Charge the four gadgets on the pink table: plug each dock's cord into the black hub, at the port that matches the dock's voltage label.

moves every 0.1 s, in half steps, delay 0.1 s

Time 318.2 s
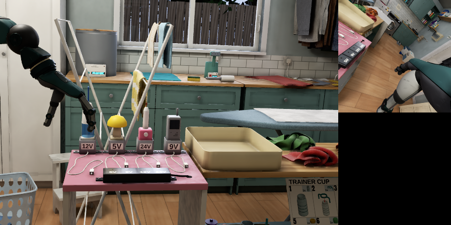C511 R440566508500600500599500484096t515488623i521606624m504606625e325497523

hold
R500496500
R500486500e500484500
R500470500e500468500
R500456500e500456500
R500448500e498456500
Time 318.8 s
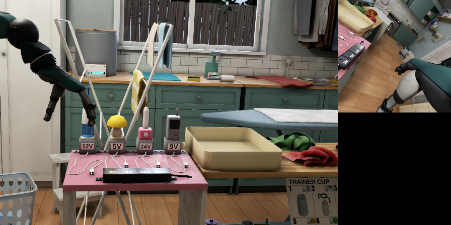C511 R440562508500600500599500484096t515488623i521606624m504606625e325494523

R500446500e498456500
R500454500e500458500
R500458500e500458500
R500458500e500458500
R500458500e500458500
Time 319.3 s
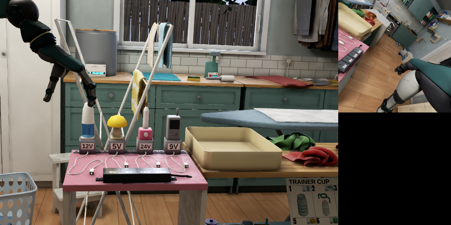C511 R440549508500600500599500484096t515488623i521606624m504606625e325483523

R500458500e500458500
R500458500e500458500
R500458500e500458500
R500464500e502458500
R500478500e502464500
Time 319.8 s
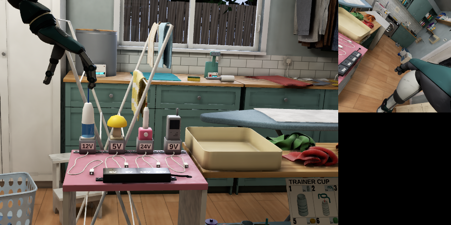C511 R440537508500600500599500484096t515488623i521606624m504606625e325469523

hold
hold
hold
hold
hold
B501500502
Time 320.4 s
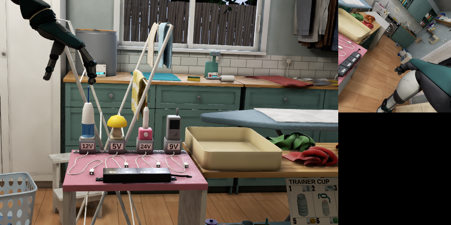C511 R440536508500600500599500484096t515488623i521606624m504606625e325467523

B505500512
B510500527
B517501544
R502500502 B522501557
B526502566
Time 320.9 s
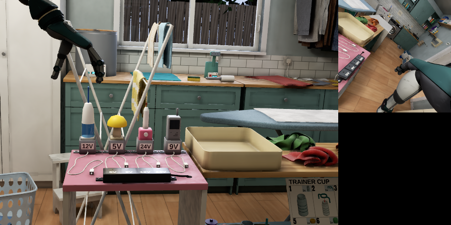C511 R445536518500600500600500491096t515488623i521606624m504606625e329467524

B527502571
B528502574
B527502570
B525502564
B521501553
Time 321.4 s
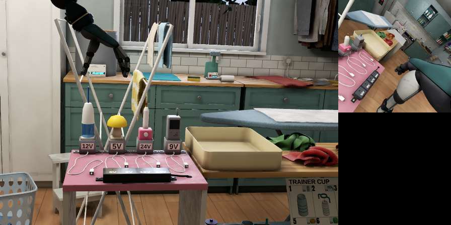C511 R456536554500600500599500517096t515488623i521606624m504606625e343467531

B516501540
B510500525
hold
R498500498
hold
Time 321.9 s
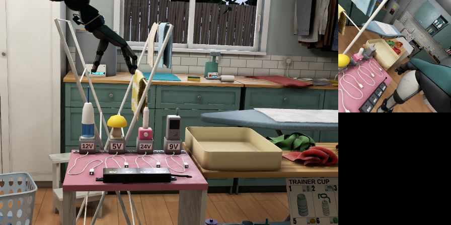C511 R459536573500600500596500529096t515488623i521606624m504606625e349467535

hold
R502500500
hold
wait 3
Ri499500500m500490500
Ri497500500m500466493
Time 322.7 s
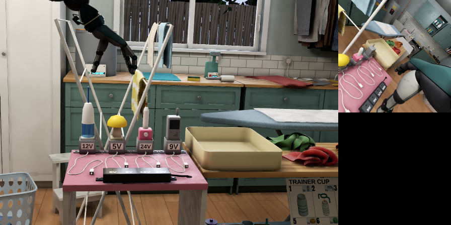C511 R459536572500600500596500529096t515488623i521606624m504606625e349467535

Ri495500500m501445471
Ri495500500m502450457
Rm502471460
hold
hold
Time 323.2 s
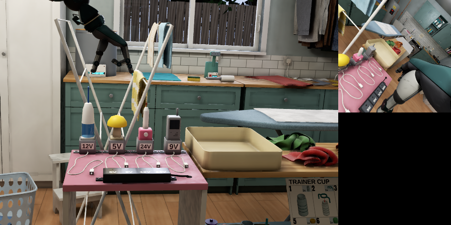C511 R459536572500600500596500529073t515488623i516605624m506546586e349467535

Rm500499495
Rm500500496
hold
hold
hold
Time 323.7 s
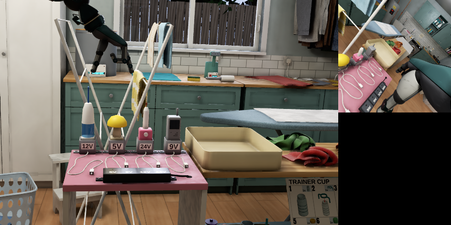C511 R459536572500600500596500529072t515488623i515605624m506544574e349467535

hold
R506508498t500511502i500483502
R512520499498500500500
R522536498498498502500t500512501i500485501
R531548494496498502500t500510500i500490500
R537564491496498502500t500509500i500490500
R541576489494498502500t500510500i500489500
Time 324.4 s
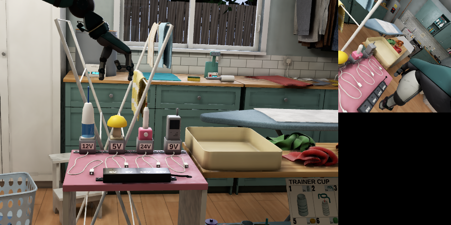C511 R463543572499600498596501530049t515501625i515587626m506544574e355468537

R541586487494496504500t500510500i500489500
R541590485494496504500t500509500i500488500
R535586485494496502500t500509500i500488500
R527576484494496502500t500509500i500493500
R519562485496498502500t500510499i500495499
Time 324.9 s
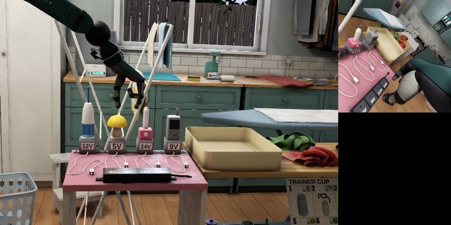C511 R473565569496600492594506532027t515515625i515570626m506544574e371473540

R515548489t500511499
R509534493498500500500t500507498i501490497m500500499
R504524494t500503500i499500500m501500500
R502512496t500502500i500499500m500500501
R502506498t501514497i502489497m500500498
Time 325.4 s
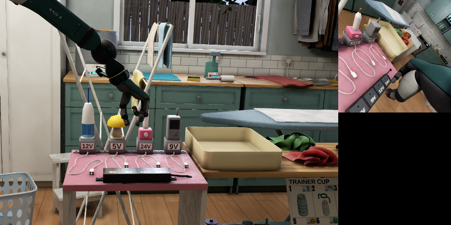C511 R477576566495599490594508533010t515527623i516560624m506544574e379477541

Rt500502501i500502501m499500500
Rt500506499i500495499m500500499
Rt499494502i498509502m500500501
hold
hold
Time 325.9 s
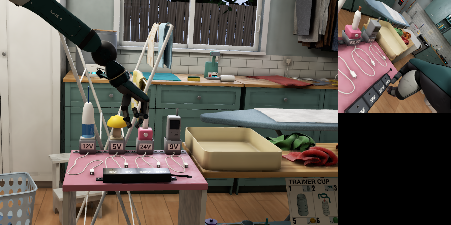C511 R477577566495599490594508533003t516533623i516559624m506544573e380477541

R507508509502502500500
R517518517506508500500
R530532530512514499500
R537542541516518497500
R544554550520522498500
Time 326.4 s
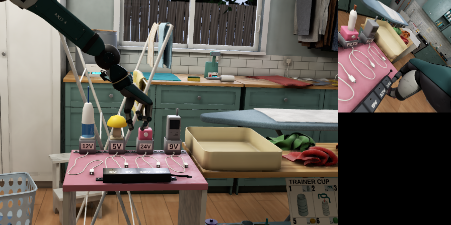C511 R481582571495600496596506527010t515529625i515564625m506544574e386481544

R548564554522524498500
R548570556524526496500
R544570552524526496500
R535562541522522498500
R526552528518518497500
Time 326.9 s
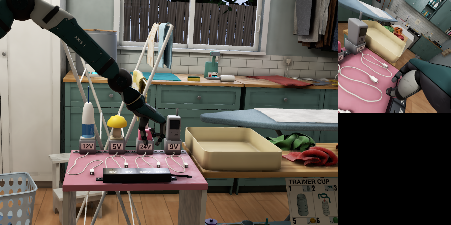C511 R492597583497599515600502508010t515529625i515564625m506544574e398492550

R517538517512514497500
R509526511508508499500
R506516506504504498500
R504508502
R502502500502502500500
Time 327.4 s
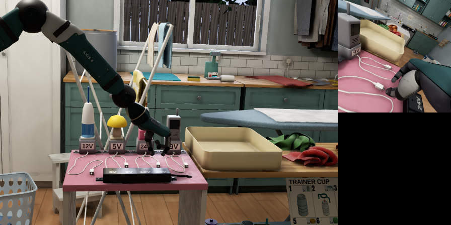C511 R497606589500597525600500498010t515529625i515564625m506544574e403499552

R500500500
hold
hold
R499506510500498500500
R500514520500496500500
R502528530500494500500
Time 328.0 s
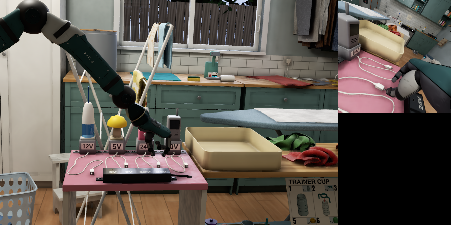C511 R497607590500597526600500497010t515529625i515564625m506544574e404500553

R501538536500494500500
R500542528500494500500
R499536514
R500524504
R500516502
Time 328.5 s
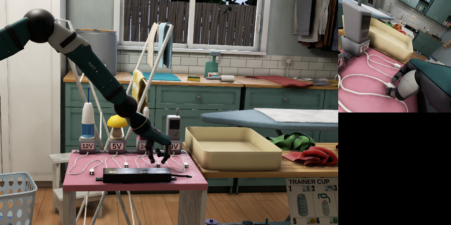C511 R497616596499597525600501502010t515529625i515564625m506544574e407506557

hold
hold
Rt500506500i500496500
hold
Rt500506500i500496500
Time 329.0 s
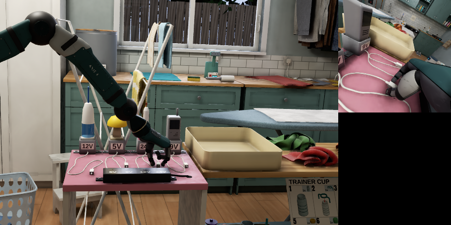C511 R497618596499597526600500502008t515530625i515563625m506544574e408508557

Rt500506499i500495500
Rt500506499
Rt500503499i500499500
Rt501505498i501496498
Rt501509497i502492497m500500497
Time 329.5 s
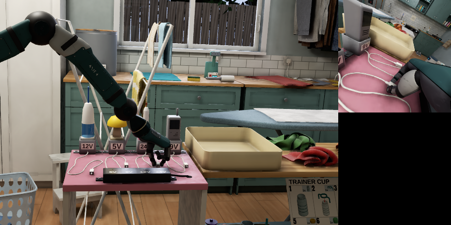C511 R497618596499597526600500502002t515535625i516560626m506544574e408508557

Rt501511496i502490496
Rm500500497
Rt500509498i500492498m500500497
Rt500505499i500496499m500500497
Rt500504499m500500497
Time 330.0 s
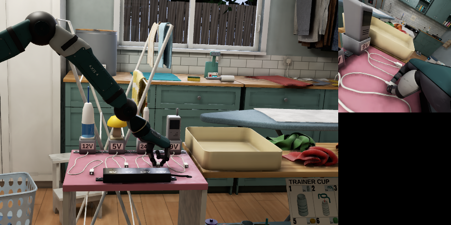C511 R497618596499597526600500502001t515536624i516559625m506544570e408508557

R500500500m500500497
R500490498502502498500
R500478496506506498500
R500468494512512497500
R499466492517518493500
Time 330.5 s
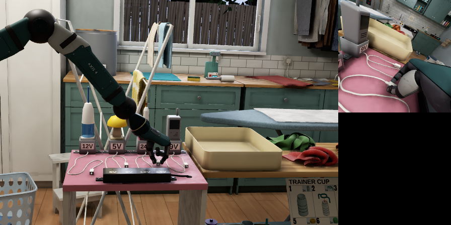C511 R497615596501596528600500498002t515535624i516559625m506544567e407506557

R501464486523522492500
R502462480525526492500
R504466474527526492500
R507472468527526492500
R509482463527528492500
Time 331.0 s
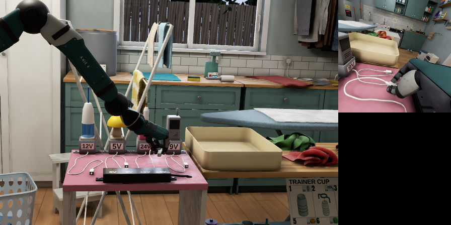C511 R498605592516587546597495477002t515535624i516559625m506544567e403499553

R511492459527526492500
R513500459527526492500
R511508459527526492500
R509514461525522492500
R509518467523520492500
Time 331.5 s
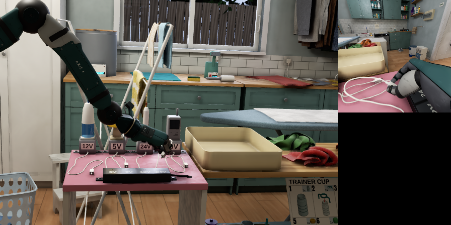C511 R502604582535571561588498452002t515535624i516559625m506544567e405500549

R506522476519514493500
R503526482512510497500
R503530486506506498500
R501530486
R497514482498502500500
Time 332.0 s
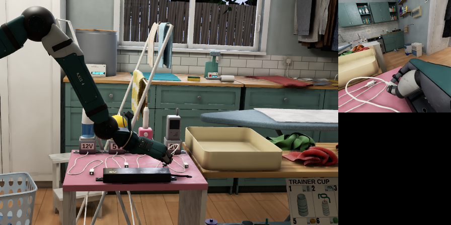C511 R503610577543564564583500445002t515535624i516559625m506544567e409505548

R492494475496502504500
R488484475494500506500
R486486477494500506500
R485490481494500504500
R487490483494498504500
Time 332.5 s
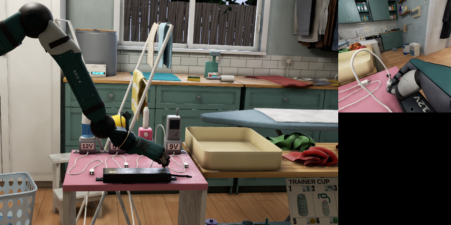C511 R500609572541567561583500444002t515535624i516559625m506544567e408502545

R491486487494498504500
R495478492496498504500
R497476490494498506500
R495476486492496505500
R495486486492496505500
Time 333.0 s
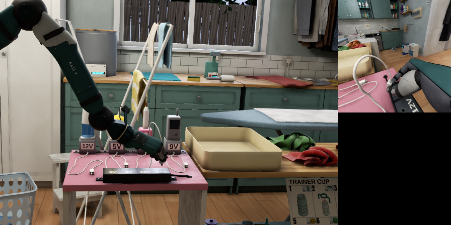C511 R498605568538572558584500445002t515535624i516559625m506544567e404497543

R497494490494498506500
R498498496496498504500
hold
hold
hold
R500502498496498502500
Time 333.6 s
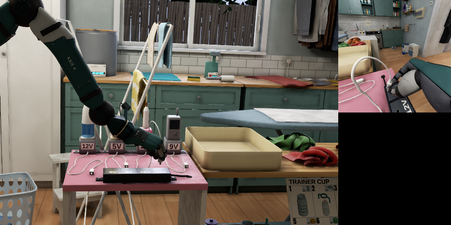C511 R498603567534576555585500447002t515535624i516559625m506544567e402495542

R500502498492494501500
R500504498484488503500
R500504498480486504500
R500504498484488505500
R500502498490492503500
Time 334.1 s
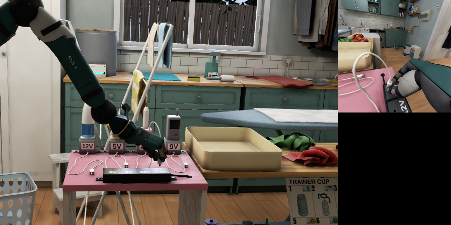C511 R497604566529582550588497454002t515535624i516559625m506544567e402495542

R500504498
R500508500
R500510500
R500508500
R500506500
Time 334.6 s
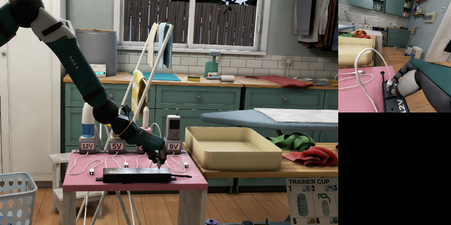C511 R497606566526584547590496457002t515535624i516559625m506544567e403495542

R500504500
hold
Rt500506498i501494498
Rt500507498i501493498m500500498
Rt500504499i500496499m500500499
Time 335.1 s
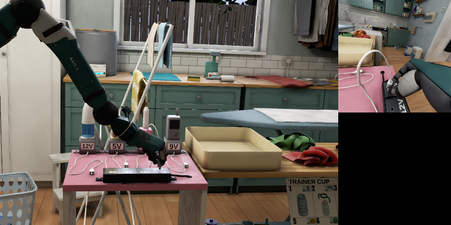C511 R497607565526584547590496457001t515535624i516559625m506544567e403496542

Rt501506499i501494499
R500502500t501510498i502490497
R500504500t501512496i502488495m500500499
R500510502t501515495i502485494m500501498
R498512502t502518493i503483493
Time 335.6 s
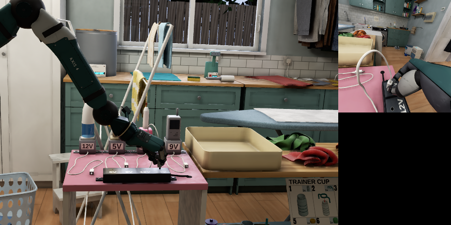C511 R497607565526584547590496457001t515535625i516558625m507544565e403496542

R498514502t502521492i504481492
R498518502t502523490i504478490m500500499
R500520502t502525489i503475488
R500520502t503526488i502474487
R500520502t503525489
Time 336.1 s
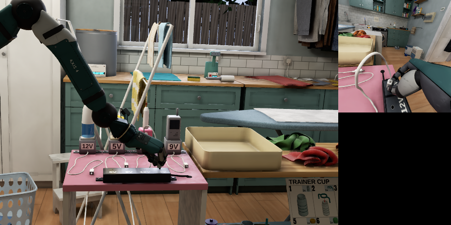C511 R497608565527584547590496457000t515537624i518558625m507545563e404497542

Ri504475488
R500514502t503526488
R500510502
R500506502
R500506502
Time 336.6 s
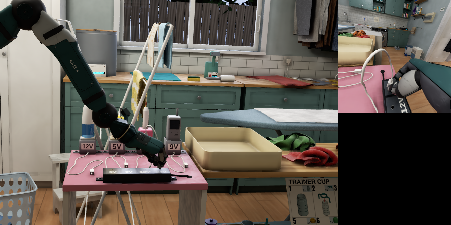C511 R497608565527584547590496457000t516537624i516558625m507545563e404497542

hold
R500506502
hold
hold
R500500500
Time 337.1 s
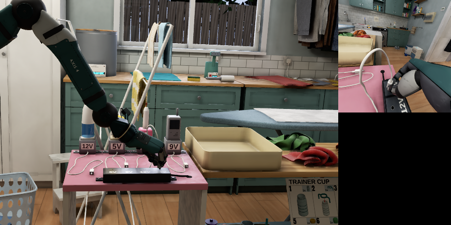C511 R497608566526584547590496457000t516537624i516558625m507545563e404497542

R500496500
hold
Rt502520492i503481492m500500499
Rt503521492i503480492
R500498500t503524490i504477490
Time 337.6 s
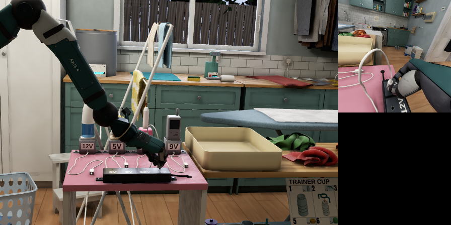C511 R497608566526584547590496457000t515537624i516558625m507545563e404496542

Rt502516494i503484494
R500498500t501505498i501494498
Rt500499500i500501500
Rt500497500i499503500
Rt500496500i500504500
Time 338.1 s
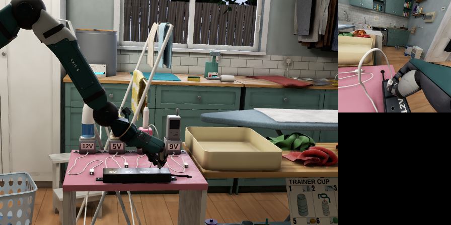C511 R497608566526584547590496457002t515535624i516559625m507545562e404496542

hold
Rt500496500i500502500m500500502
Rm500497504
Ri499501500m500500505
R495494492m500498506
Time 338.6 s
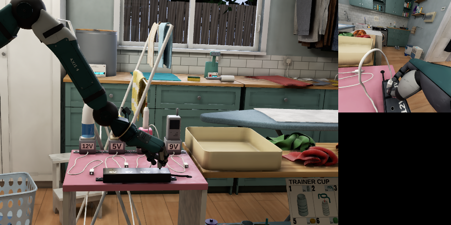C511 R497608566526584547590496457009t515530624i516564625m507544564e403496542

R489488483500502500500m500500507
R476480472498502500500
R459476467494500502500m499501504
R435476479486490505500
R414484495479480508500t500499500m500501502
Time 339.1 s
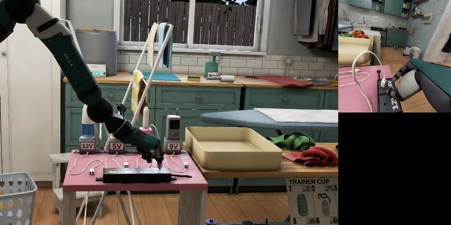C511 R492604560526585545590495456009t515530624i515564625m507543572e399491540

R405492508475474510500
R405496514475472510500
R408498517477472510500
R408500517479472508500
R408504517479470508500
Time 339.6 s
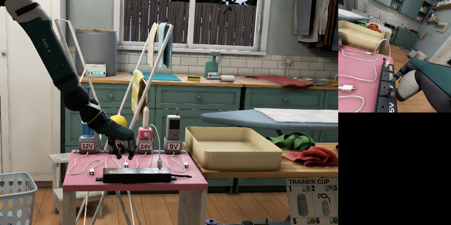C511 R469602561512594531597495477010t515529624i515564625m507544574e386481540

R413508515479470508500
R429512514483474509500
R443514511487480507500
R461516509492486505500
R475514506496492502500
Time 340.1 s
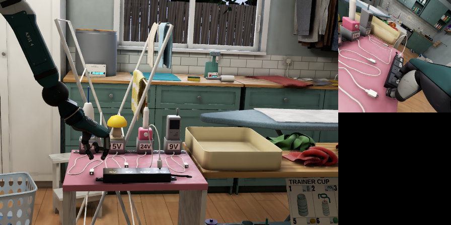C511 R448604563501599517600499500010t515529624i515564625m507544574e377476541

R486510505498496502500
R492506501
hold
R500502500
hold
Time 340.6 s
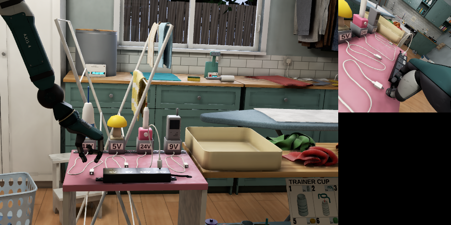C511 R444606563499599514600500505010t515529624i515564625m507544574e378476542

hold
hold
R499506510500498500500
R498514522500494500500
R497528532500492500500
R497538536502492500500
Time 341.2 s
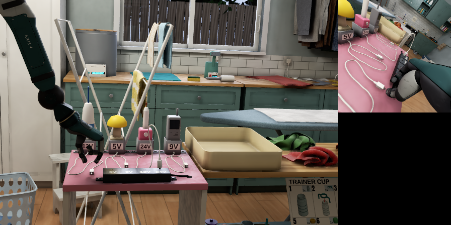C511 R444608565498599514600501506010t515529624i515564625m507544574e379477543

R498540528502494500500
R499536516
R500526506
R498516502
hold
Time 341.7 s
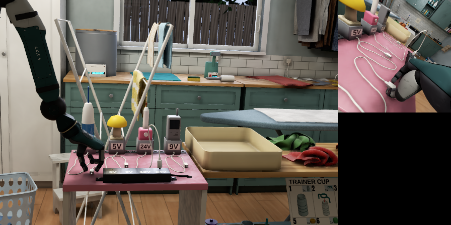C511 R444617571498599515599501511010t515529624i515564625m507544574e387483547

hold
R500500500
Rt500504500i500496500
hold
Ri500496500
Rt500503500i500495500
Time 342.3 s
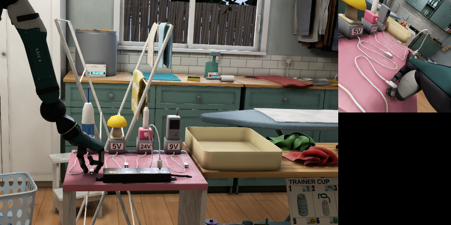C511 R443618571498599515599501511007t515531624i515562625m507544574e388483548

Rt500503500
Ri500495500
Rt501500500i500498499
Rt501504499i501494498m500500499
Rt501508497i502491496m500500497
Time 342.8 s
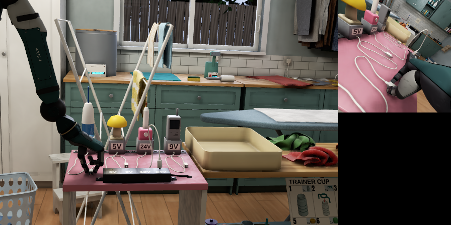C511 R443618571498599515599500511003t515533624i516558626m507544574e388483548

Rt501510497i502491497
Rt501510497m500500497
Ri501491497m500500497
Rm500500497
Rm500500497
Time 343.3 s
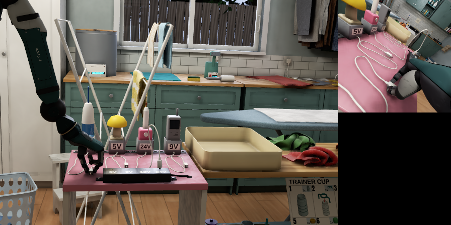C511 R443618571498599515599501511002t515534624i517557625m507544570e388483548

hold
R502492500m500500497
R504480500
R508468501504506498500
R512462499510514497500m500500497
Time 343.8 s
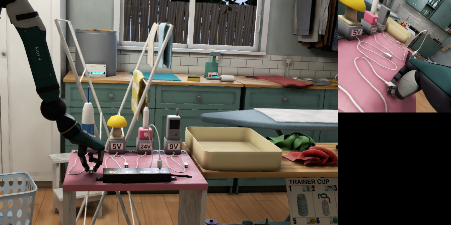C511 R444616571498599515599501510002t515534624i516557625m507544566e386482547

R522460498516520495500
R532460501521524494500
R542464501523526494500
R550472502523526494500
R554482500523526494500
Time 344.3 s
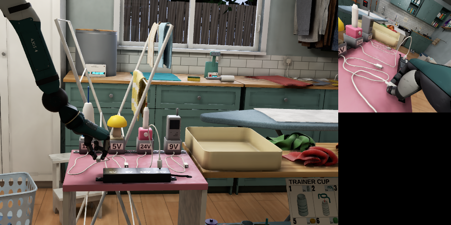C511 R451606572506595529600496492002t515534624i516557625m507544563e382479545

R558492501525526494500
R558498501525524494500
R558502503525524494500
R558504503525524492500
R560506501527522492500
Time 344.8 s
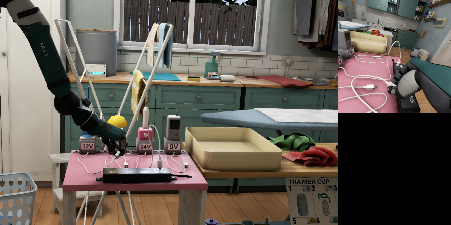C511 R466603574519587546595496469002t515534624i516557625m507544563e388483545

R556510500525522492500
R550514500523518494500
R540518499518514495500
R530520500514510497500
R520526498508508497500
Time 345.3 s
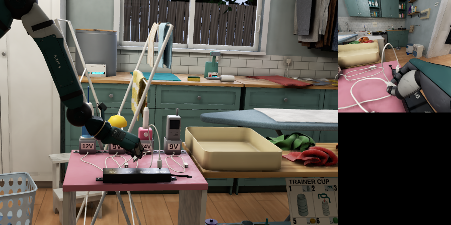C511 R480606575532574559588499453002t515534624i516557625m507544563e398491546

R511530493
R501524484500504500500
R496504478500504500500
R492492477500504500500
R490488479500504500500
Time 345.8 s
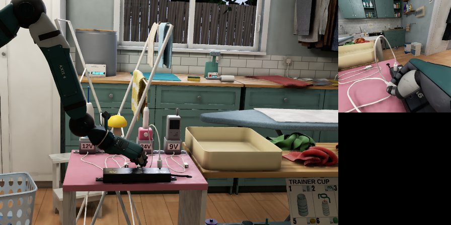C511 R483611572536571560586500449002t516534624i516557625m507544563e402496546

R488490479500504500500
R487490481
R491486485500502500500t498510497m500501499
R499480492
R511476491496500502500
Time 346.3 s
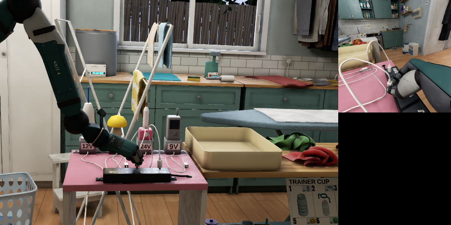C511 R480608568538571559584500446002t516534624i516557625m507544563e399492544

R521478488494498506500
R525484486492498505500
R521490488t502510497
R515496491496500502500
hold
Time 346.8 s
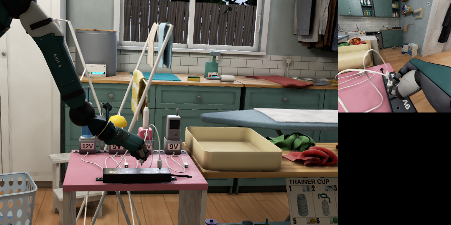C511 R484603565535575556585500447002t514534624i516557625m507545563e397490542

hold
hold
hold
R500502500502502498500
R500504500506504496500
R498508498513508493500
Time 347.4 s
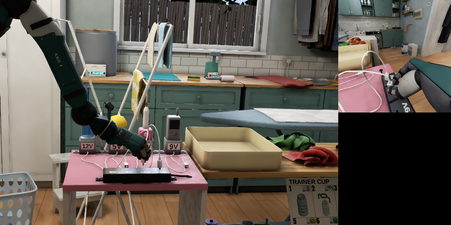C511 R485603564535575556584500447002t514534624i516557625m507545563e397490541

R498510496517510489500
R498508496515508489500t503510497i501492498
R498506498509506493500
R498506500
R500508500
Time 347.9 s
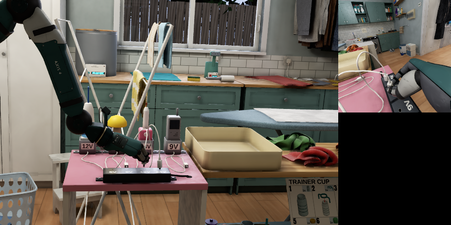C511 R485605564544566561581500441002t515534624i516557626m507545562e400493542

R500510500
R500510500
hold
hold
hold
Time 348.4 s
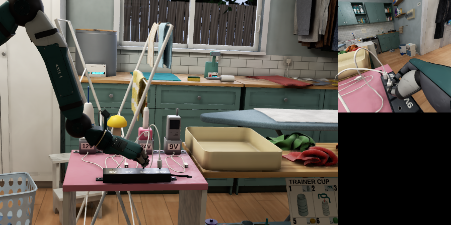C511 R485607564545566561580500441002t516534624i516558626m507545562e402495542

R500502500t502516494i503484493m500500501
R500506500t503525489i505475488
R500510502t503526489i505474488
R498514502t503526489
R498518502500500502500
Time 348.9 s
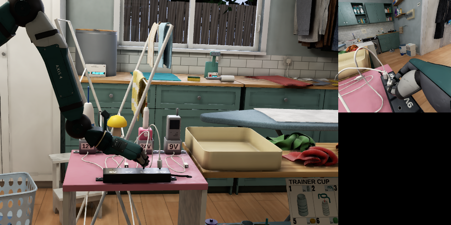C511 R485608564545565561580500441000t516536623i516557625m507545563e402495542

R498522502500500502500i505474487m500500499
R498522502
R498520502
hold
R498516504t499524490i505473487
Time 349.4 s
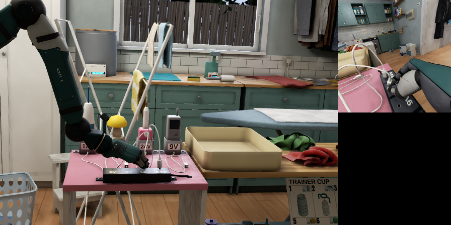C511 R485610564546565561580499440000t518536623i516558625m507545562e404497542

R498508504
R498500502
R500498502
R500498502
hold
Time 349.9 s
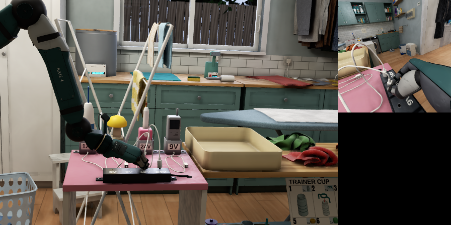C511 R485610564545565561580500441000t516536623i516557625m507545562e404497542

hold
R498498500
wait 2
Rt500513496i502486495
Rt500500499i500499500
Rt500498500i500502500
Rt500496500i500504500
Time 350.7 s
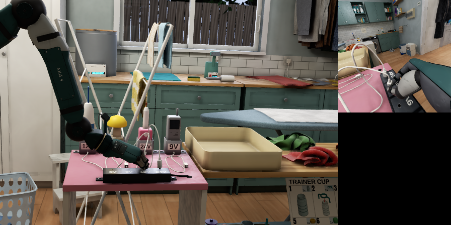C511 R485610564545566561580500441001t516535624i516558626m507545562e403496542

Rt500495500i500506499m500500502
Rt499494500m500497504
Rt499497501m499500506
R502500500m500498506
R498496496m499500507
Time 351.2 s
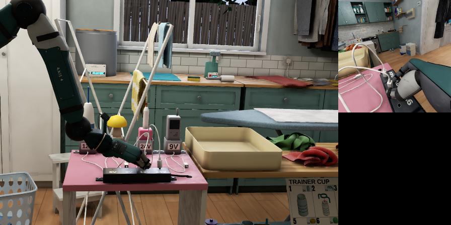C511 R485610564545566561580500441010t515529624i516565625m507543566e403496542

R493490489500502500500i500499500
R487476483m500501504
R483458481500504500500
R485434481496500502500
R491412487486494505500
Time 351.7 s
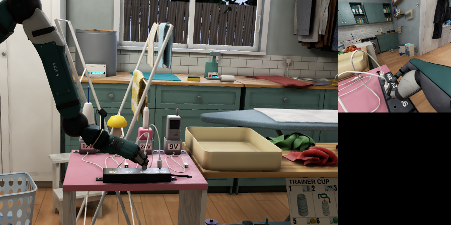C511 R483605561546566560579500439010t515529625i516565625m506543573e400492540

R502398498477486508500
R515400511475482510500
R532416529475478510500
R550440546475474508500
R562466557475472508500
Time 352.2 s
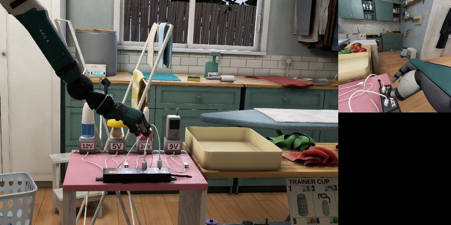C511 R485582562535578552586495449010t515529625i516565625m507544574e382478538

R567484564477472506500
R569494566477472506500
R567498564477472506500
R567502564477472506500
R567510566480472504500
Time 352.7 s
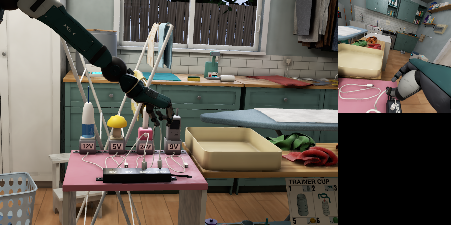C511 R501577577517590540596493474010t515529625i516565625m507544574e391485544

R563530561480474504500
R556552553480474504500
R543572542478472504500
R530588530478472504500
R518588520480476504500
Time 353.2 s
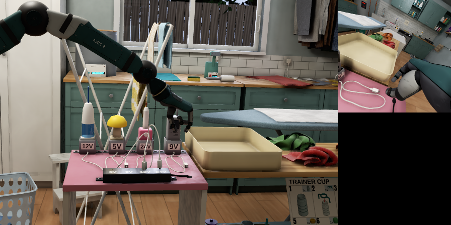C511 R516589591503598521600497503010t515529625i516565625m507544574e409507553

R511576513484480503500
R507556509490486501500
R506540506
R504526502498498500500
R502514500
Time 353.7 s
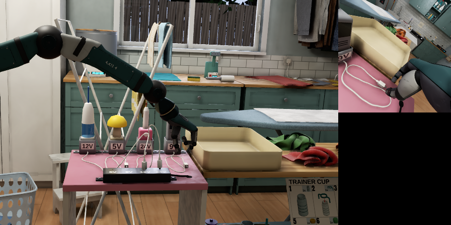C511 R518605594498599511599500516010t515529625i516565625m507544574e414518556

R500506500500500500500
hold
hold
hold
R505512512500498500500
R510528525500496500500
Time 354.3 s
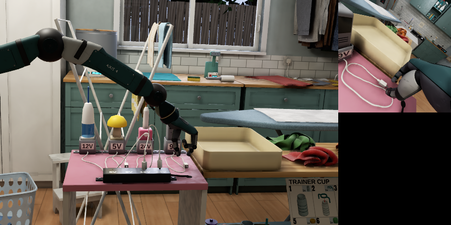C511 R519607594498599510599500516010t515529625i516565625m507544574e415519556

R510544529498496500500
R506548523500496500500
R503538512
R502524504
R500510500
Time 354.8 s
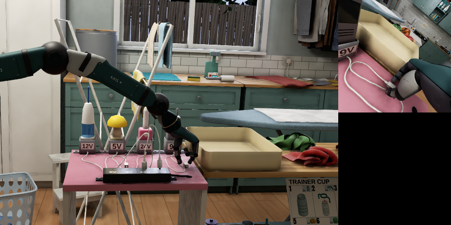C511 R520616599497599510598501519010t515529625i516565625m507544574e417529559

R500504500
hold
Rt500505500i500497501
hold
Rt500505500i500496500
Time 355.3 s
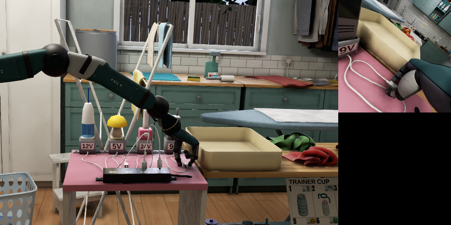C511 R521618599498599510598500519010t515530625i516564625m507544574e418530559

Rt500505500i500493500
Rt500505500i500493500
Rt500505500i500495500
Rt500505499i501493498
Rt501511497i502488496m500500498
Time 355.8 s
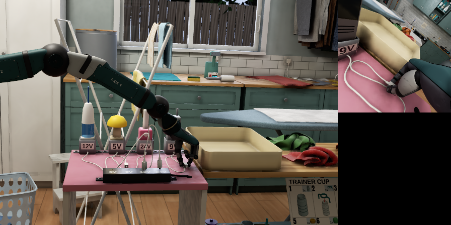C511 R521618599498599510598500519002t515535625i515560627m507544574e418530559

Rt501515495i503484495m500500497
hold
Rm500500497
Rm500500497
Rm500500497
hold
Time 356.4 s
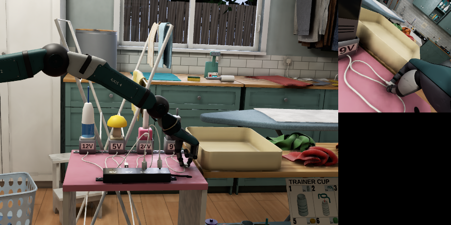C511 R521618599498599510598500519000t515536625i516558627m507544569e418530559

Rm500500497
R500498500
R498486500
R498468500m500500497
R496440498502504498500
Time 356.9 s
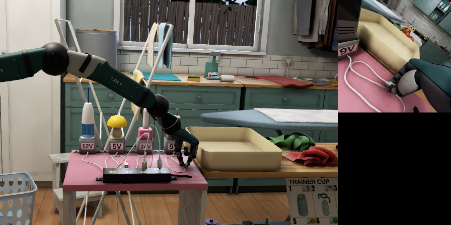C511 R520616599498599510598500519000t515536625i516559627m507544566e417529559

R494422496506508498500
R493404493512514497500m500501498
R489394491516518497500
R479390484518520497500
R468398475518522497500
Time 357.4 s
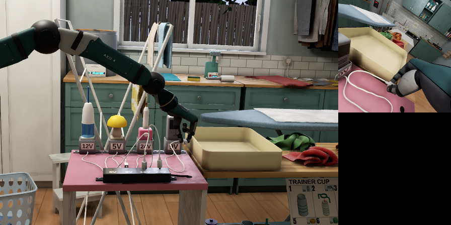C511 R518593598502598520600497508001t515536625i516559627m507545562e412513556

R447418460518522497500
R428442446518522497500
R417470437518524497500
R411490433518524497500
R407500430518524497500
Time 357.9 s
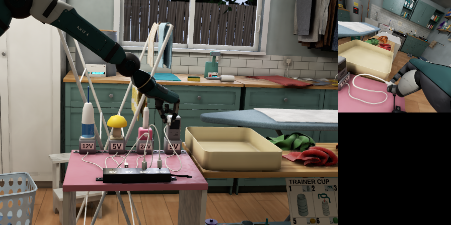C511 R502577586511593535599493486001t515536625i516559627m507545562e395489549

R405502428518526497500
R405504428520526498500
R409512431518526497500
R415532439518524497500
R424556450520524498500
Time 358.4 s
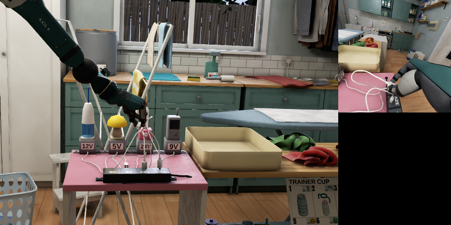C511 R478578569524585547593494463001t515536625i516559627m507545562e377476540

R452584476520518496500
R480602502518514495500
R496600524518508497500
R501582534516504497500
R501560534510500497500
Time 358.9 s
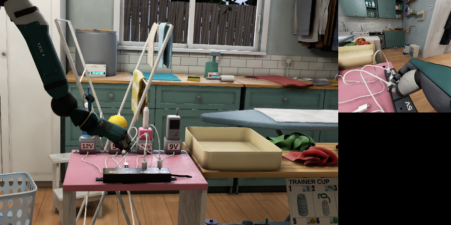C511 R470600568533575557587499450001t515536625i516559627m507545562e387482542

R502548528506498498500
R503540514
R502532498
R497514484500504500500
R492496475
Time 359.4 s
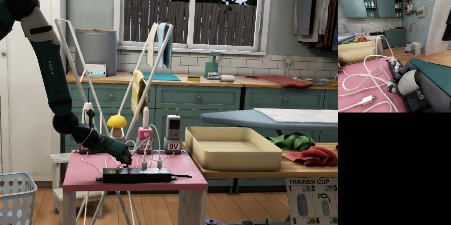C511 R471611572534572560587500450001t515536625i516559627m507545562e398491546

R488488475500504500500
R488490477500504500500
R488492479500504500500
R489492481
R495484488
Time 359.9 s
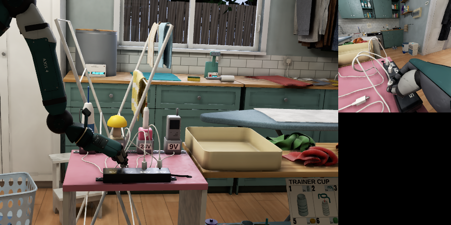C511 R468608566537572559585500447001t515536625i517558627m507545562e396489543

R503478492498500502500
R517476489496500504500
R527478486494500504500
R525486488496500504500
R519494491496500502500
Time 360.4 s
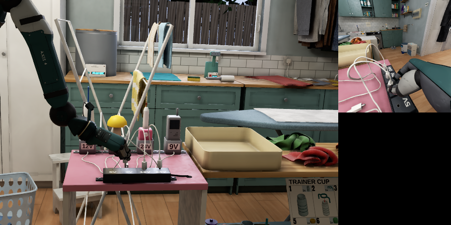C511 R471603563535575556585500447001t514536625i517558627m507545562e392486541

hold
R504500496
hold
hold
hold
R500506500498498502500
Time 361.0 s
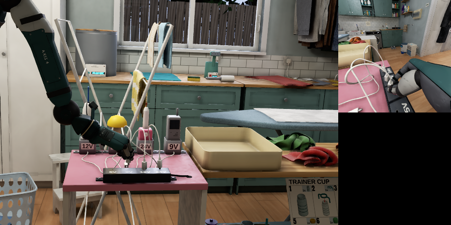C511 R473603562535576555585500447001t514536625i517558627m507545562e392486541

R500512500494496504500
R500512500
R500510500
R500510500
R500508500
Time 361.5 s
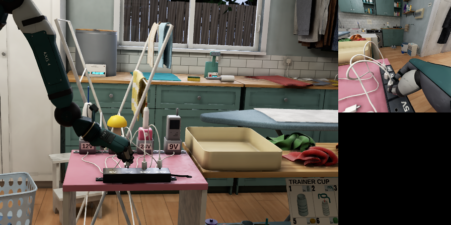C511 R473606562533578554586500448001t514536625i517558627m507545562e394487541

R500506500
hold
hold
hold
hold
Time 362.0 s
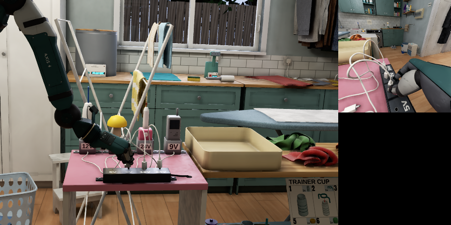C511 R473607562533577554586499448001t514536625i517558627m507545562e395487541

Rt504521492i503479491m500500501
R500504502t505530487i505470486
R500508502t505531486i504469485
R500512502t505531486
R498514502
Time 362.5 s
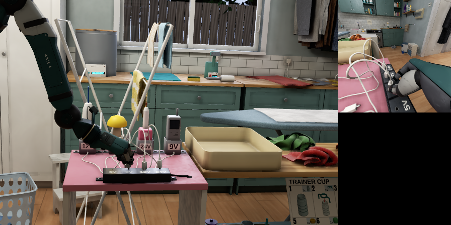C511 R473607562533577554586499448000t514537625i517558626m507545563e395488541

R498516502
R498518502
R498520502
hold
hold
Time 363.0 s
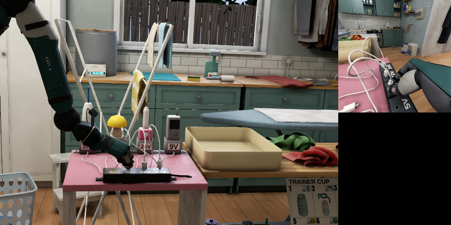C511 R473609562534577554586499448000t515537625i517558627m507545563e397489541

R498506502
R498502500
R498498500
R498498500
R498498500
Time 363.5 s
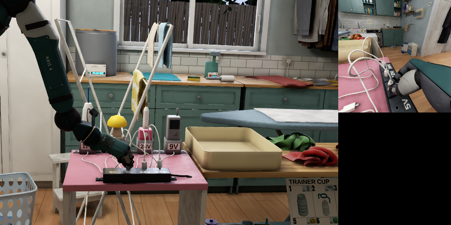C511 R473609562533577554586500448000t515537625i516558627m507545563e396489541

hold
hold
R498498500
R500496500
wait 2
Rt504524491i504476490
Rt501508498i501491498
Rt500499500i500501500
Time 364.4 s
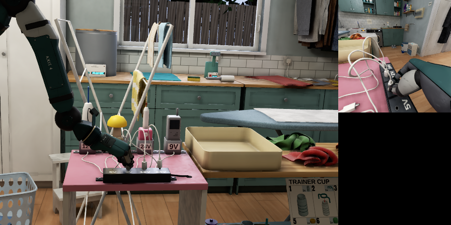C511 R473609562533578554586500448000t514537625i516558627m507545563e396489541

R498498500t500497500i500503500
Rt500495499i500504499
Rt501491499i500508498m500498503
Rt501494500i499507498m500499504
Rt501497500i499503499m500499508
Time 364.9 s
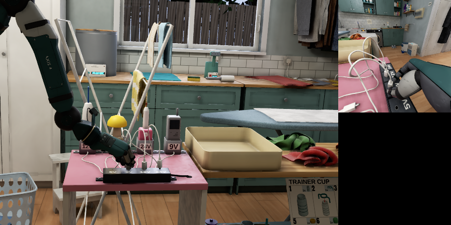C511 R473608562533578554586500448010t514530624i516565626m507544565e396489541

R500498498i499499500m500499507
R495494492m500500502
R487488485500502500500i500498500m499500502
R476478476494500502500m499500502
R466472473488496503500
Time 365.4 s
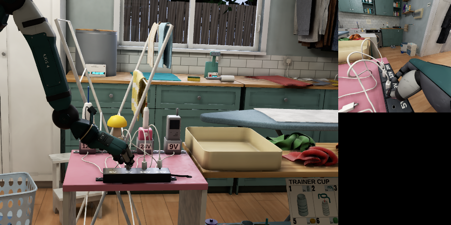C511 R471607560533578553585499448011t515528624i515566625m506543571e395487540

R457468487481486507500m500500502
R457470507475478508500m500501502
R473478532475470508500
R490486549477468508500
R505492559477468508500
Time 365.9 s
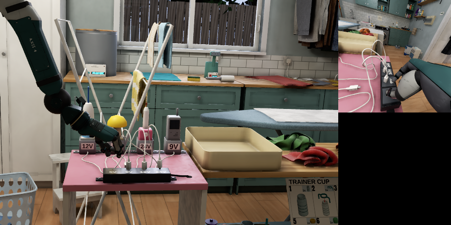C511 R462600561521588542593496464011t515528624i515566625m506543574e383479539

R509496561479466506500
R509500561479466506500
R509504561479468506500
R509508559480468504500
R507514559480468504500
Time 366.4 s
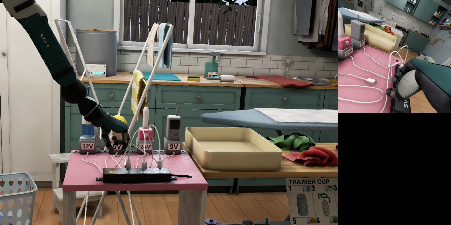C511 R464600575505596528600497493011t515528624i515565625m506543574e383479544

R506518549484472503500
R503520536488478503500
R500520524492484501500
R499518516494490502500
R499512510
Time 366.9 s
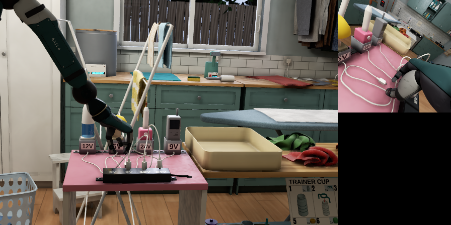C511 R464605584498599516599500514011t515528624i515565625m506543574e387483550

R500506504500498500500
hold
R498502500i500499500
hold
R500500500
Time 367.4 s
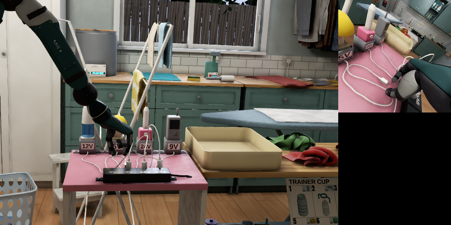C511 R464607585497599515599500516011t515528624i515565625m506543574e388484551

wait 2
R507506509
R513514517500498500500
R520528526500496500500
R524538530500496500500
R518542524
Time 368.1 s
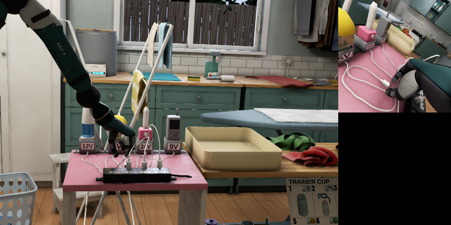C511 R467611589497599515598501517011t515528624i515565625m506543574e393489554

R509536513
R502524504
R500514500
R500508500
hold
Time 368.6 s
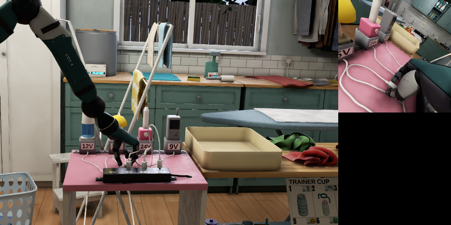C511 R469617592497599515598501518011t515528624i515565625m506543574e397493556

Rt500505500i500495500
hold
hold
Rt500506500i501495500
Rt500506499i501495500
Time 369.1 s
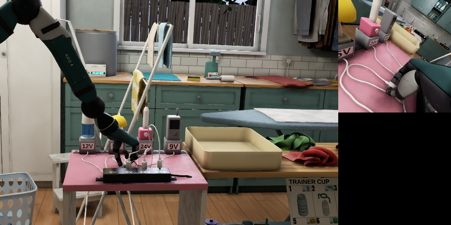C511 R469617592497599515598501518007t515530625i515561625m506544574e397493556

Rt500502499i501495500
Ri500496500
Rt500507498i500496498m500500499
Rt501512498i501493497m500500497
Rt501515497i502490496
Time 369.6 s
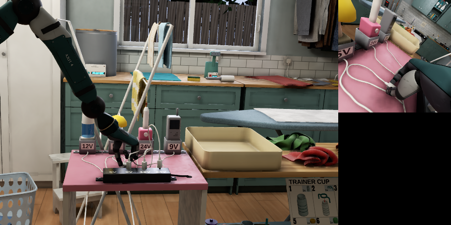C511 R469618592497599515598501518004t515531624i516556625m506544574e397493556

Rm500500497
Rt501513496m500500497
Rt501513496m500500497
Rm500500497
hold
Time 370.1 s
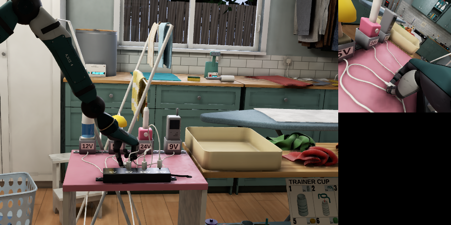C511 R469618592496599515598501518002t515533625i516556625m506544570e397493556

R500500500t501513496m500500497
R500492498502502498500
R500480496504504498500
R496472494510512499500m500500497
R495468492514518497500
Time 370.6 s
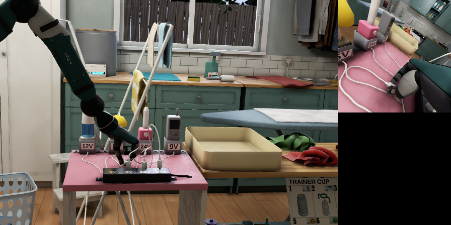C511 R469615591498598517599499516002t515534625i516556625m506544566e396492555

R493466487518522495500
R491462483522526496500m500501498
R488466477524528496500
R486472471524526496500
R483480467522526496500
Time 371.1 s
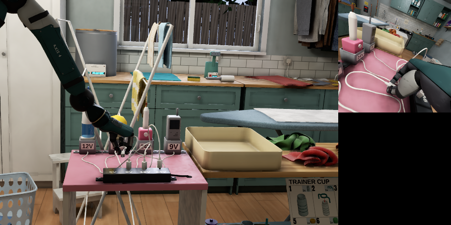C511 R467606588507593535600495493002t515534625i516556626m506545563e390486551

R481486464522526496500
R479494460524526496500
R479500460524526496500
R479506460524526496500
R479510460524526496500
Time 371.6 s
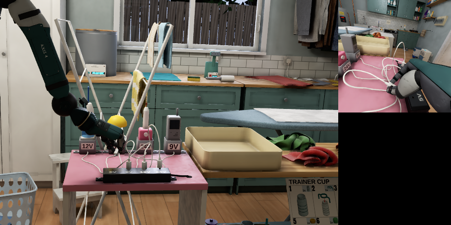C511 R462603579521583551595495469002t515534625i516556626m506545563e387483547

R481514466522522496500
R484516471520520496500
R488518477516514497500
R491522483510510499500
R497528488506506498500
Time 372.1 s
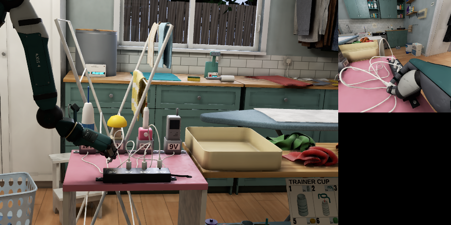C511 R458606572533572561588500452002t515534625i516556626m506545563e391485546

R499530488502504498500
R497516482500504500500
R494498475500506500500
R490488475500506500500
R488488477
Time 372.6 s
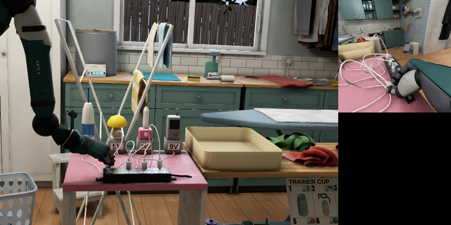C511 R457610567536571561586500448002t516533625i517556625m506545563e396489545

R486492479500504500500
R487492481500504500500
R495486488
R503478492498500502500
R517476491494500504500
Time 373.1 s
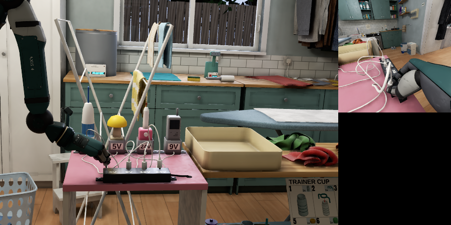C511 R455607563538571559584500446002t515534625i516556626m506545563e393486542

R527478488492498505500
R527486488492498505500
R519492491
R510498495498500502500
hold
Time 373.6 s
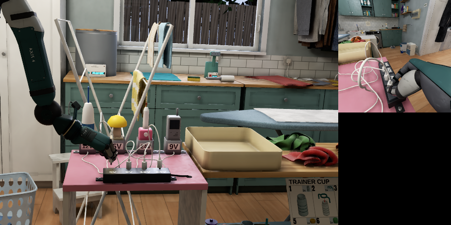C511 R460603561535575556585500447002t515534625i516556626m506545563e388482540

hold
hold
R502508498498498498500
R502514496496498498500
R502514498496498498500
R502510498
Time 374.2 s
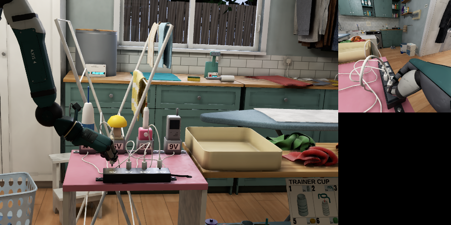C511 R461605560535576555585499447002t515534625i516556626m506545563e390483540

R500510500
R500510500
hold
hold
hold
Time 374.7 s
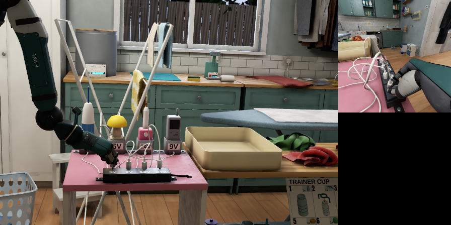C511 R461607560535576554585498448002t515534625i516556626m506545563e392485540

hold
hold
R498504500
R498506500t501519494i503482493m500500501
R498510500t503528488i505474487
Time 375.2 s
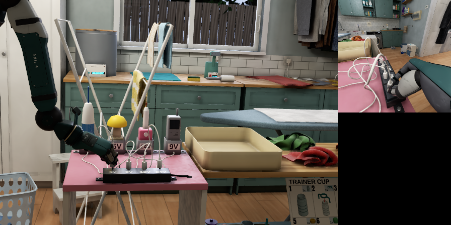C511 R461607560535576554585498448002t515534625i517556626m506545563e392485540

R498512502t503529487i505473486
R500514502i504473486
R498518502
R498520502t503528488m500500499
R498522502
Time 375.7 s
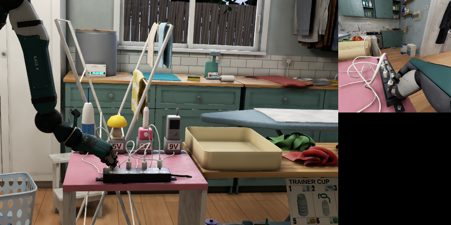C511 R461609560536576555585497448000t515535624i516556625m506545563e394487541

hold
hold
R500508500
R500502500
R500500500
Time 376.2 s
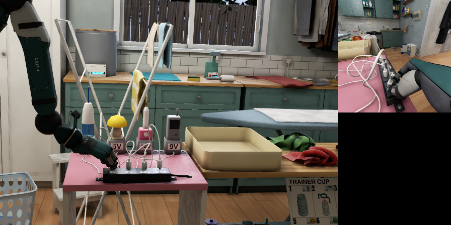C511 R461610560536576555585497448001t516535624i516557625m506545563e395487541

R500498500
hold
hold
R500498500
hold
R500496500
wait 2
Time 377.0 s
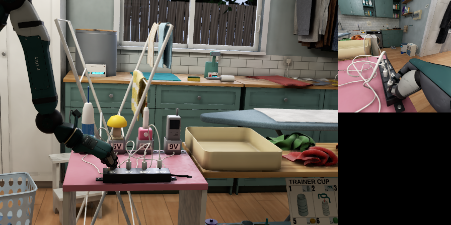C511 R461609560535576554585498448001t515535624i516556625m506545563e394487541

Rt503522492i504479491
Rt501508498i501493498
Rt500499500i500501500
Rt500497500i500503500
Rt500495499i499505499
Rt500494499i499507499m500499505
Rt500496500i499506500m500499504
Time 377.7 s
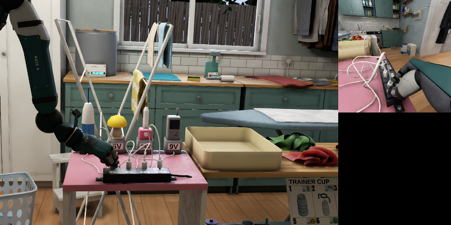C511 R461609560535576554585498448006t515531624i516559625m506545562e394487541

Rt500499500m500499508
R498500498m500500505
R494498494t500501500
R491492485500504500500i500499500m500500502
R488480475500506500500m500500502
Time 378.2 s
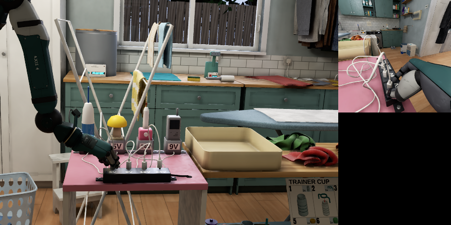C511 R460609560535576554585498448011t515529624i515566625m506544570e393486540

R485468467502508500500t500493500i500506500m500500502
R487450463502510500500t500488500i500512500m500500502
R491434461502510500500i500511500m500500502
R497424466502510500500
R500422470502510500500
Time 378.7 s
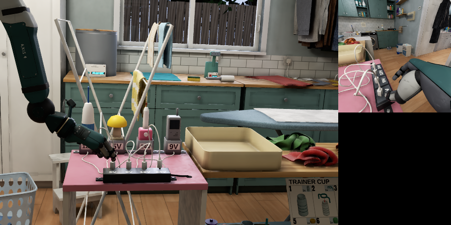C511 R458598551539575552581498441025t515519624i515575626m507544573e382478536

R504432476502508500500
R505446482502506500500
R505464486
R503476492500502502500
R500484494
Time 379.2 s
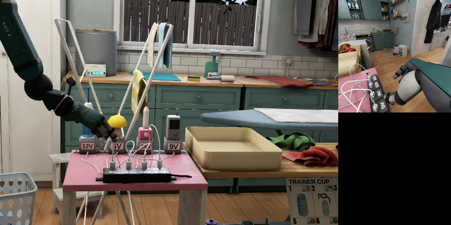C511 R458582546543574551577500436029t515517624i515577625m507544574e366471533

hold
hold
R502500500
hold
hold
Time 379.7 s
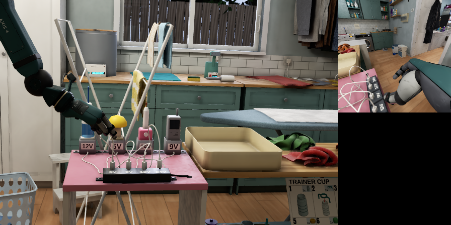C511 R459580545542575551577500436029t515517624i515577626m507544574e364470533

hold
R512502505500498500500t500512500i500488500
R529504510498496502500
R549506518494492504500t500502500i500496500
R564506525492488505500t501505499i501495498m500500499
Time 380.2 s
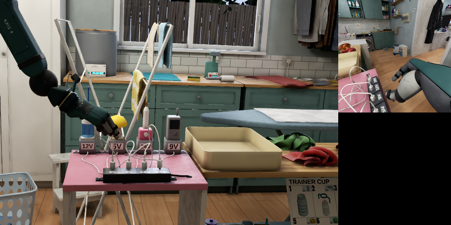C511 R462581546541576551578500438014t515526624i515567626m507544574e366471533

R578508530489486507500t500502501i500497500m500500501
R587510535489486507500t500503500
R591510537489486507500t500503501
R591512537490486505500t500504499i500497499m499500500
R585522539490484505500t500502500i500499500
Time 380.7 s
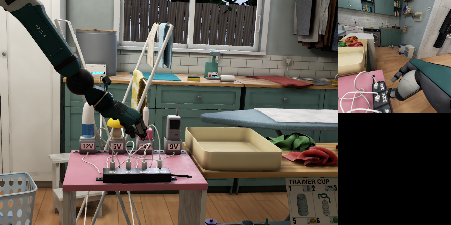C511 R483584555529583548585500448011t515528625i515564626m507544575e380477536

R575538542490484505500
R553560542492486503500i500501500
R531574539496490502500
R514574525
R505564512
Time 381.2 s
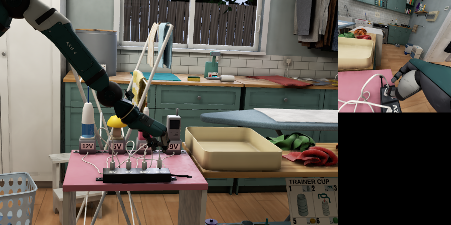C511 R498598565520587545591501459009t515529624i516564625m506544574e397490541

R500546504
R500530500
R500516500
R500510500
hold
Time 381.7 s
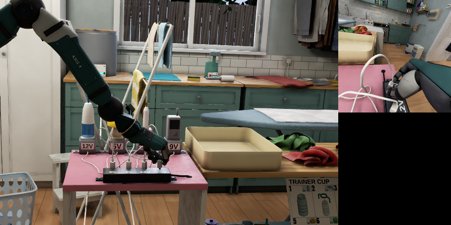C511 R498607566520587545591500459009t515529624i516564625m506544574e403496542

hold
Rt500505500i500497500
hold
Rt500505500i500497500
Rt500505500i500496500
Rt500505500
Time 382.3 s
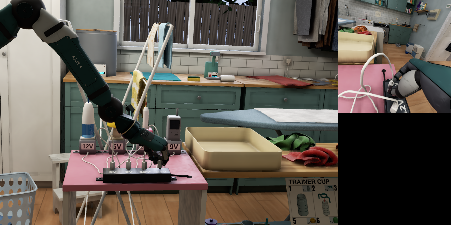C511 R498607566520587545591500459004t515534625i516561625m506543574e403496543

R500500500500500500500t500501500i500499500
Rt500504498i500497499
Rt500508497i501493497m501500497
Rt501511496i502490496
Rt501510497m500500497
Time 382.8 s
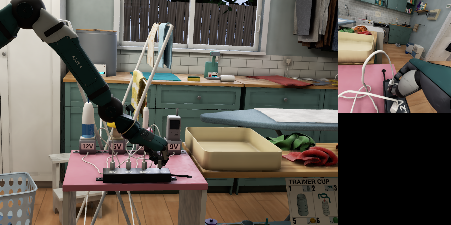C511 R498607566520587545591500459001t515536624i516560625m506544573e403496543

Rm500500497
Rm500500497
Rm500500497
Rt501513496i501488497m500500497
R498502500t502521491i503480492m500500497
R498504500t503527488i504475488m500500497
R498508502i505474488m500500497
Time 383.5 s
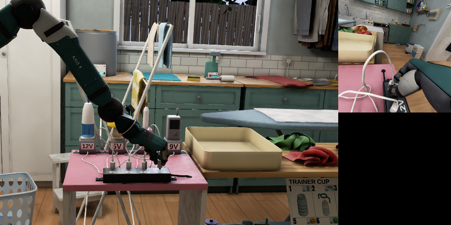C511 R498607566520587545591500459000t515537624i516559625m506544567e403496543

R498512502m500500497
R498516502m500501498
R498520502m500501498
R496524502
R496526502
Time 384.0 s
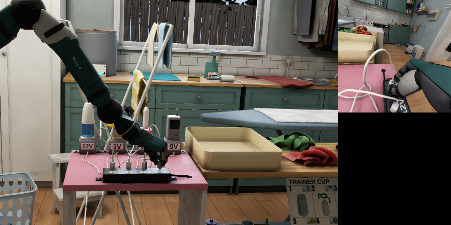C511 R498608566521586546591500459000t516537624i516559625m507545563e404497543

R498524504
R496518504
hold
R494518500
R496518500
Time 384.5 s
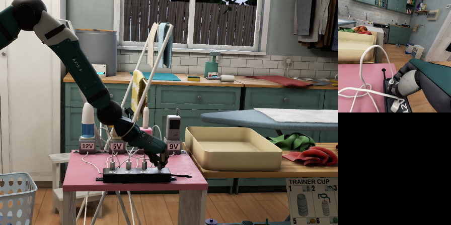C511 R498609567521586546591499459000t516538624i516559625m507545563e404498543

R498518500
hold
R496516502
R496512502
R498506502
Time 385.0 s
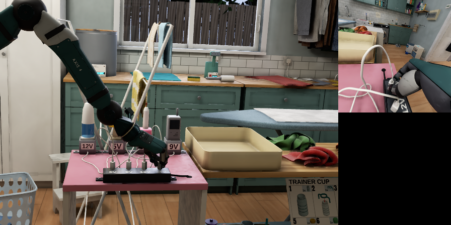C511 R498609566521586546591499459000t516538624i516559625m507545563e404498543

R498502500
R498500500
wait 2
R498500500
R498498500i505473487
hold
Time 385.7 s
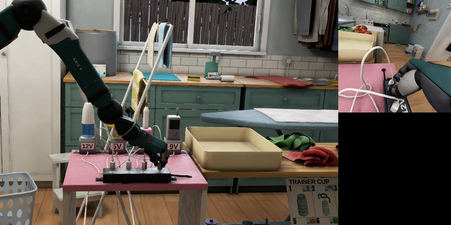C511 R498609566520587545591500459000t516538624i516559625m507545563e404497543

R498498500
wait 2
Rt501513496i502486495
Rt501500500i500499500
Rt500498500i500502500
Rt500496500i500504500
Rt500496500i500504500
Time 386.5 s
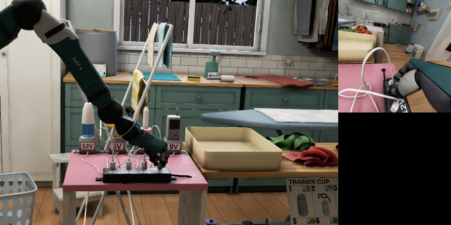C511 R498608566520587545591500459002t516536624i515561626m507545563e404497543

Ri500503500
Rt500496500i500501500m500500502
hold
R500494500m500499507
R500484500m500499504
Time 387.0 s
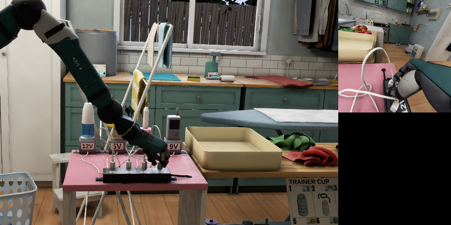C511 R498608566520587545591500459009t515530624i516564625m507545564e404497543

R500468502t500499500m500499507
R502450502502500498500m500500505
R492432497504504498500m500500505
R479416490506506496500i499500500
R458420479508510495500m500500502
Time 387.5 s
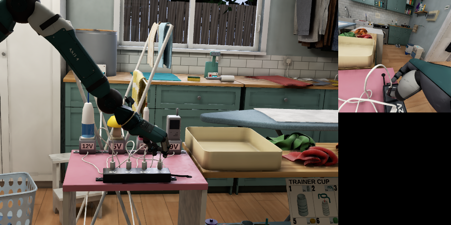C511 R497598566522586546591500458010t515529624i516564625m507543572e399491542

R434438467510512495500
R419462457510514495500t500488500i500512500
R412476451510516495500
R410486449510516495500
R410488449510516495500
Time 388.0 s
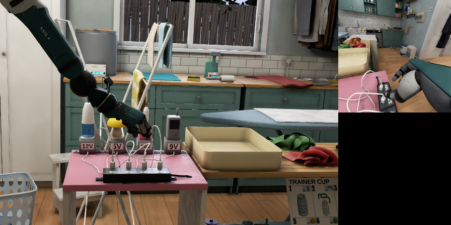C511 R481584558532580550585499448022t515521624i515573626m507543574e381477537

R417490455508514495500t500498500
R429492462506512496500
R448494472504510498500
R466496479504508498500
R479498486
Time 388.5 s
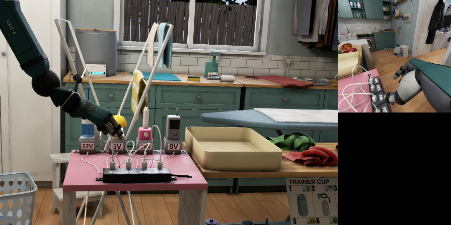C511 R461581547541575551578500438028t515517624i515577625m507543574e366471534

R489500493
R496498496
R498500498
hold
hold
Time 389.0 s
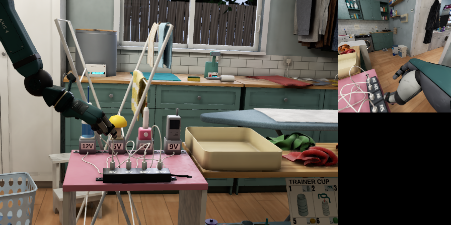C511 R458580545543574551577500436028t515517624i515577625m507543574e364470533

hold
hold
hold
hold
hold
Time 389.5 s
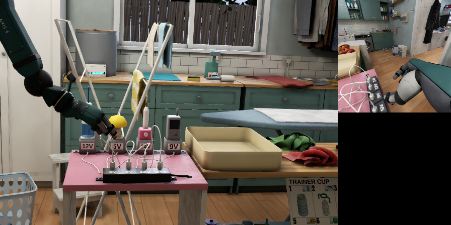C511 R458580545543574551577500436028t515517624i515577625m507543574e364470533

hold
hold
hold
hold
hold
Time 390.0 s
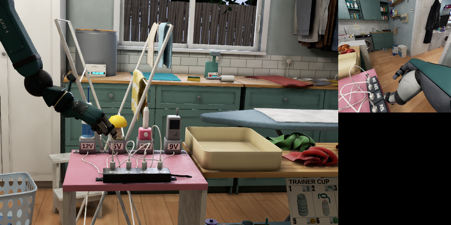C511 R458580545543574551577500436028t515517624i515577625m507543574e364470533

done
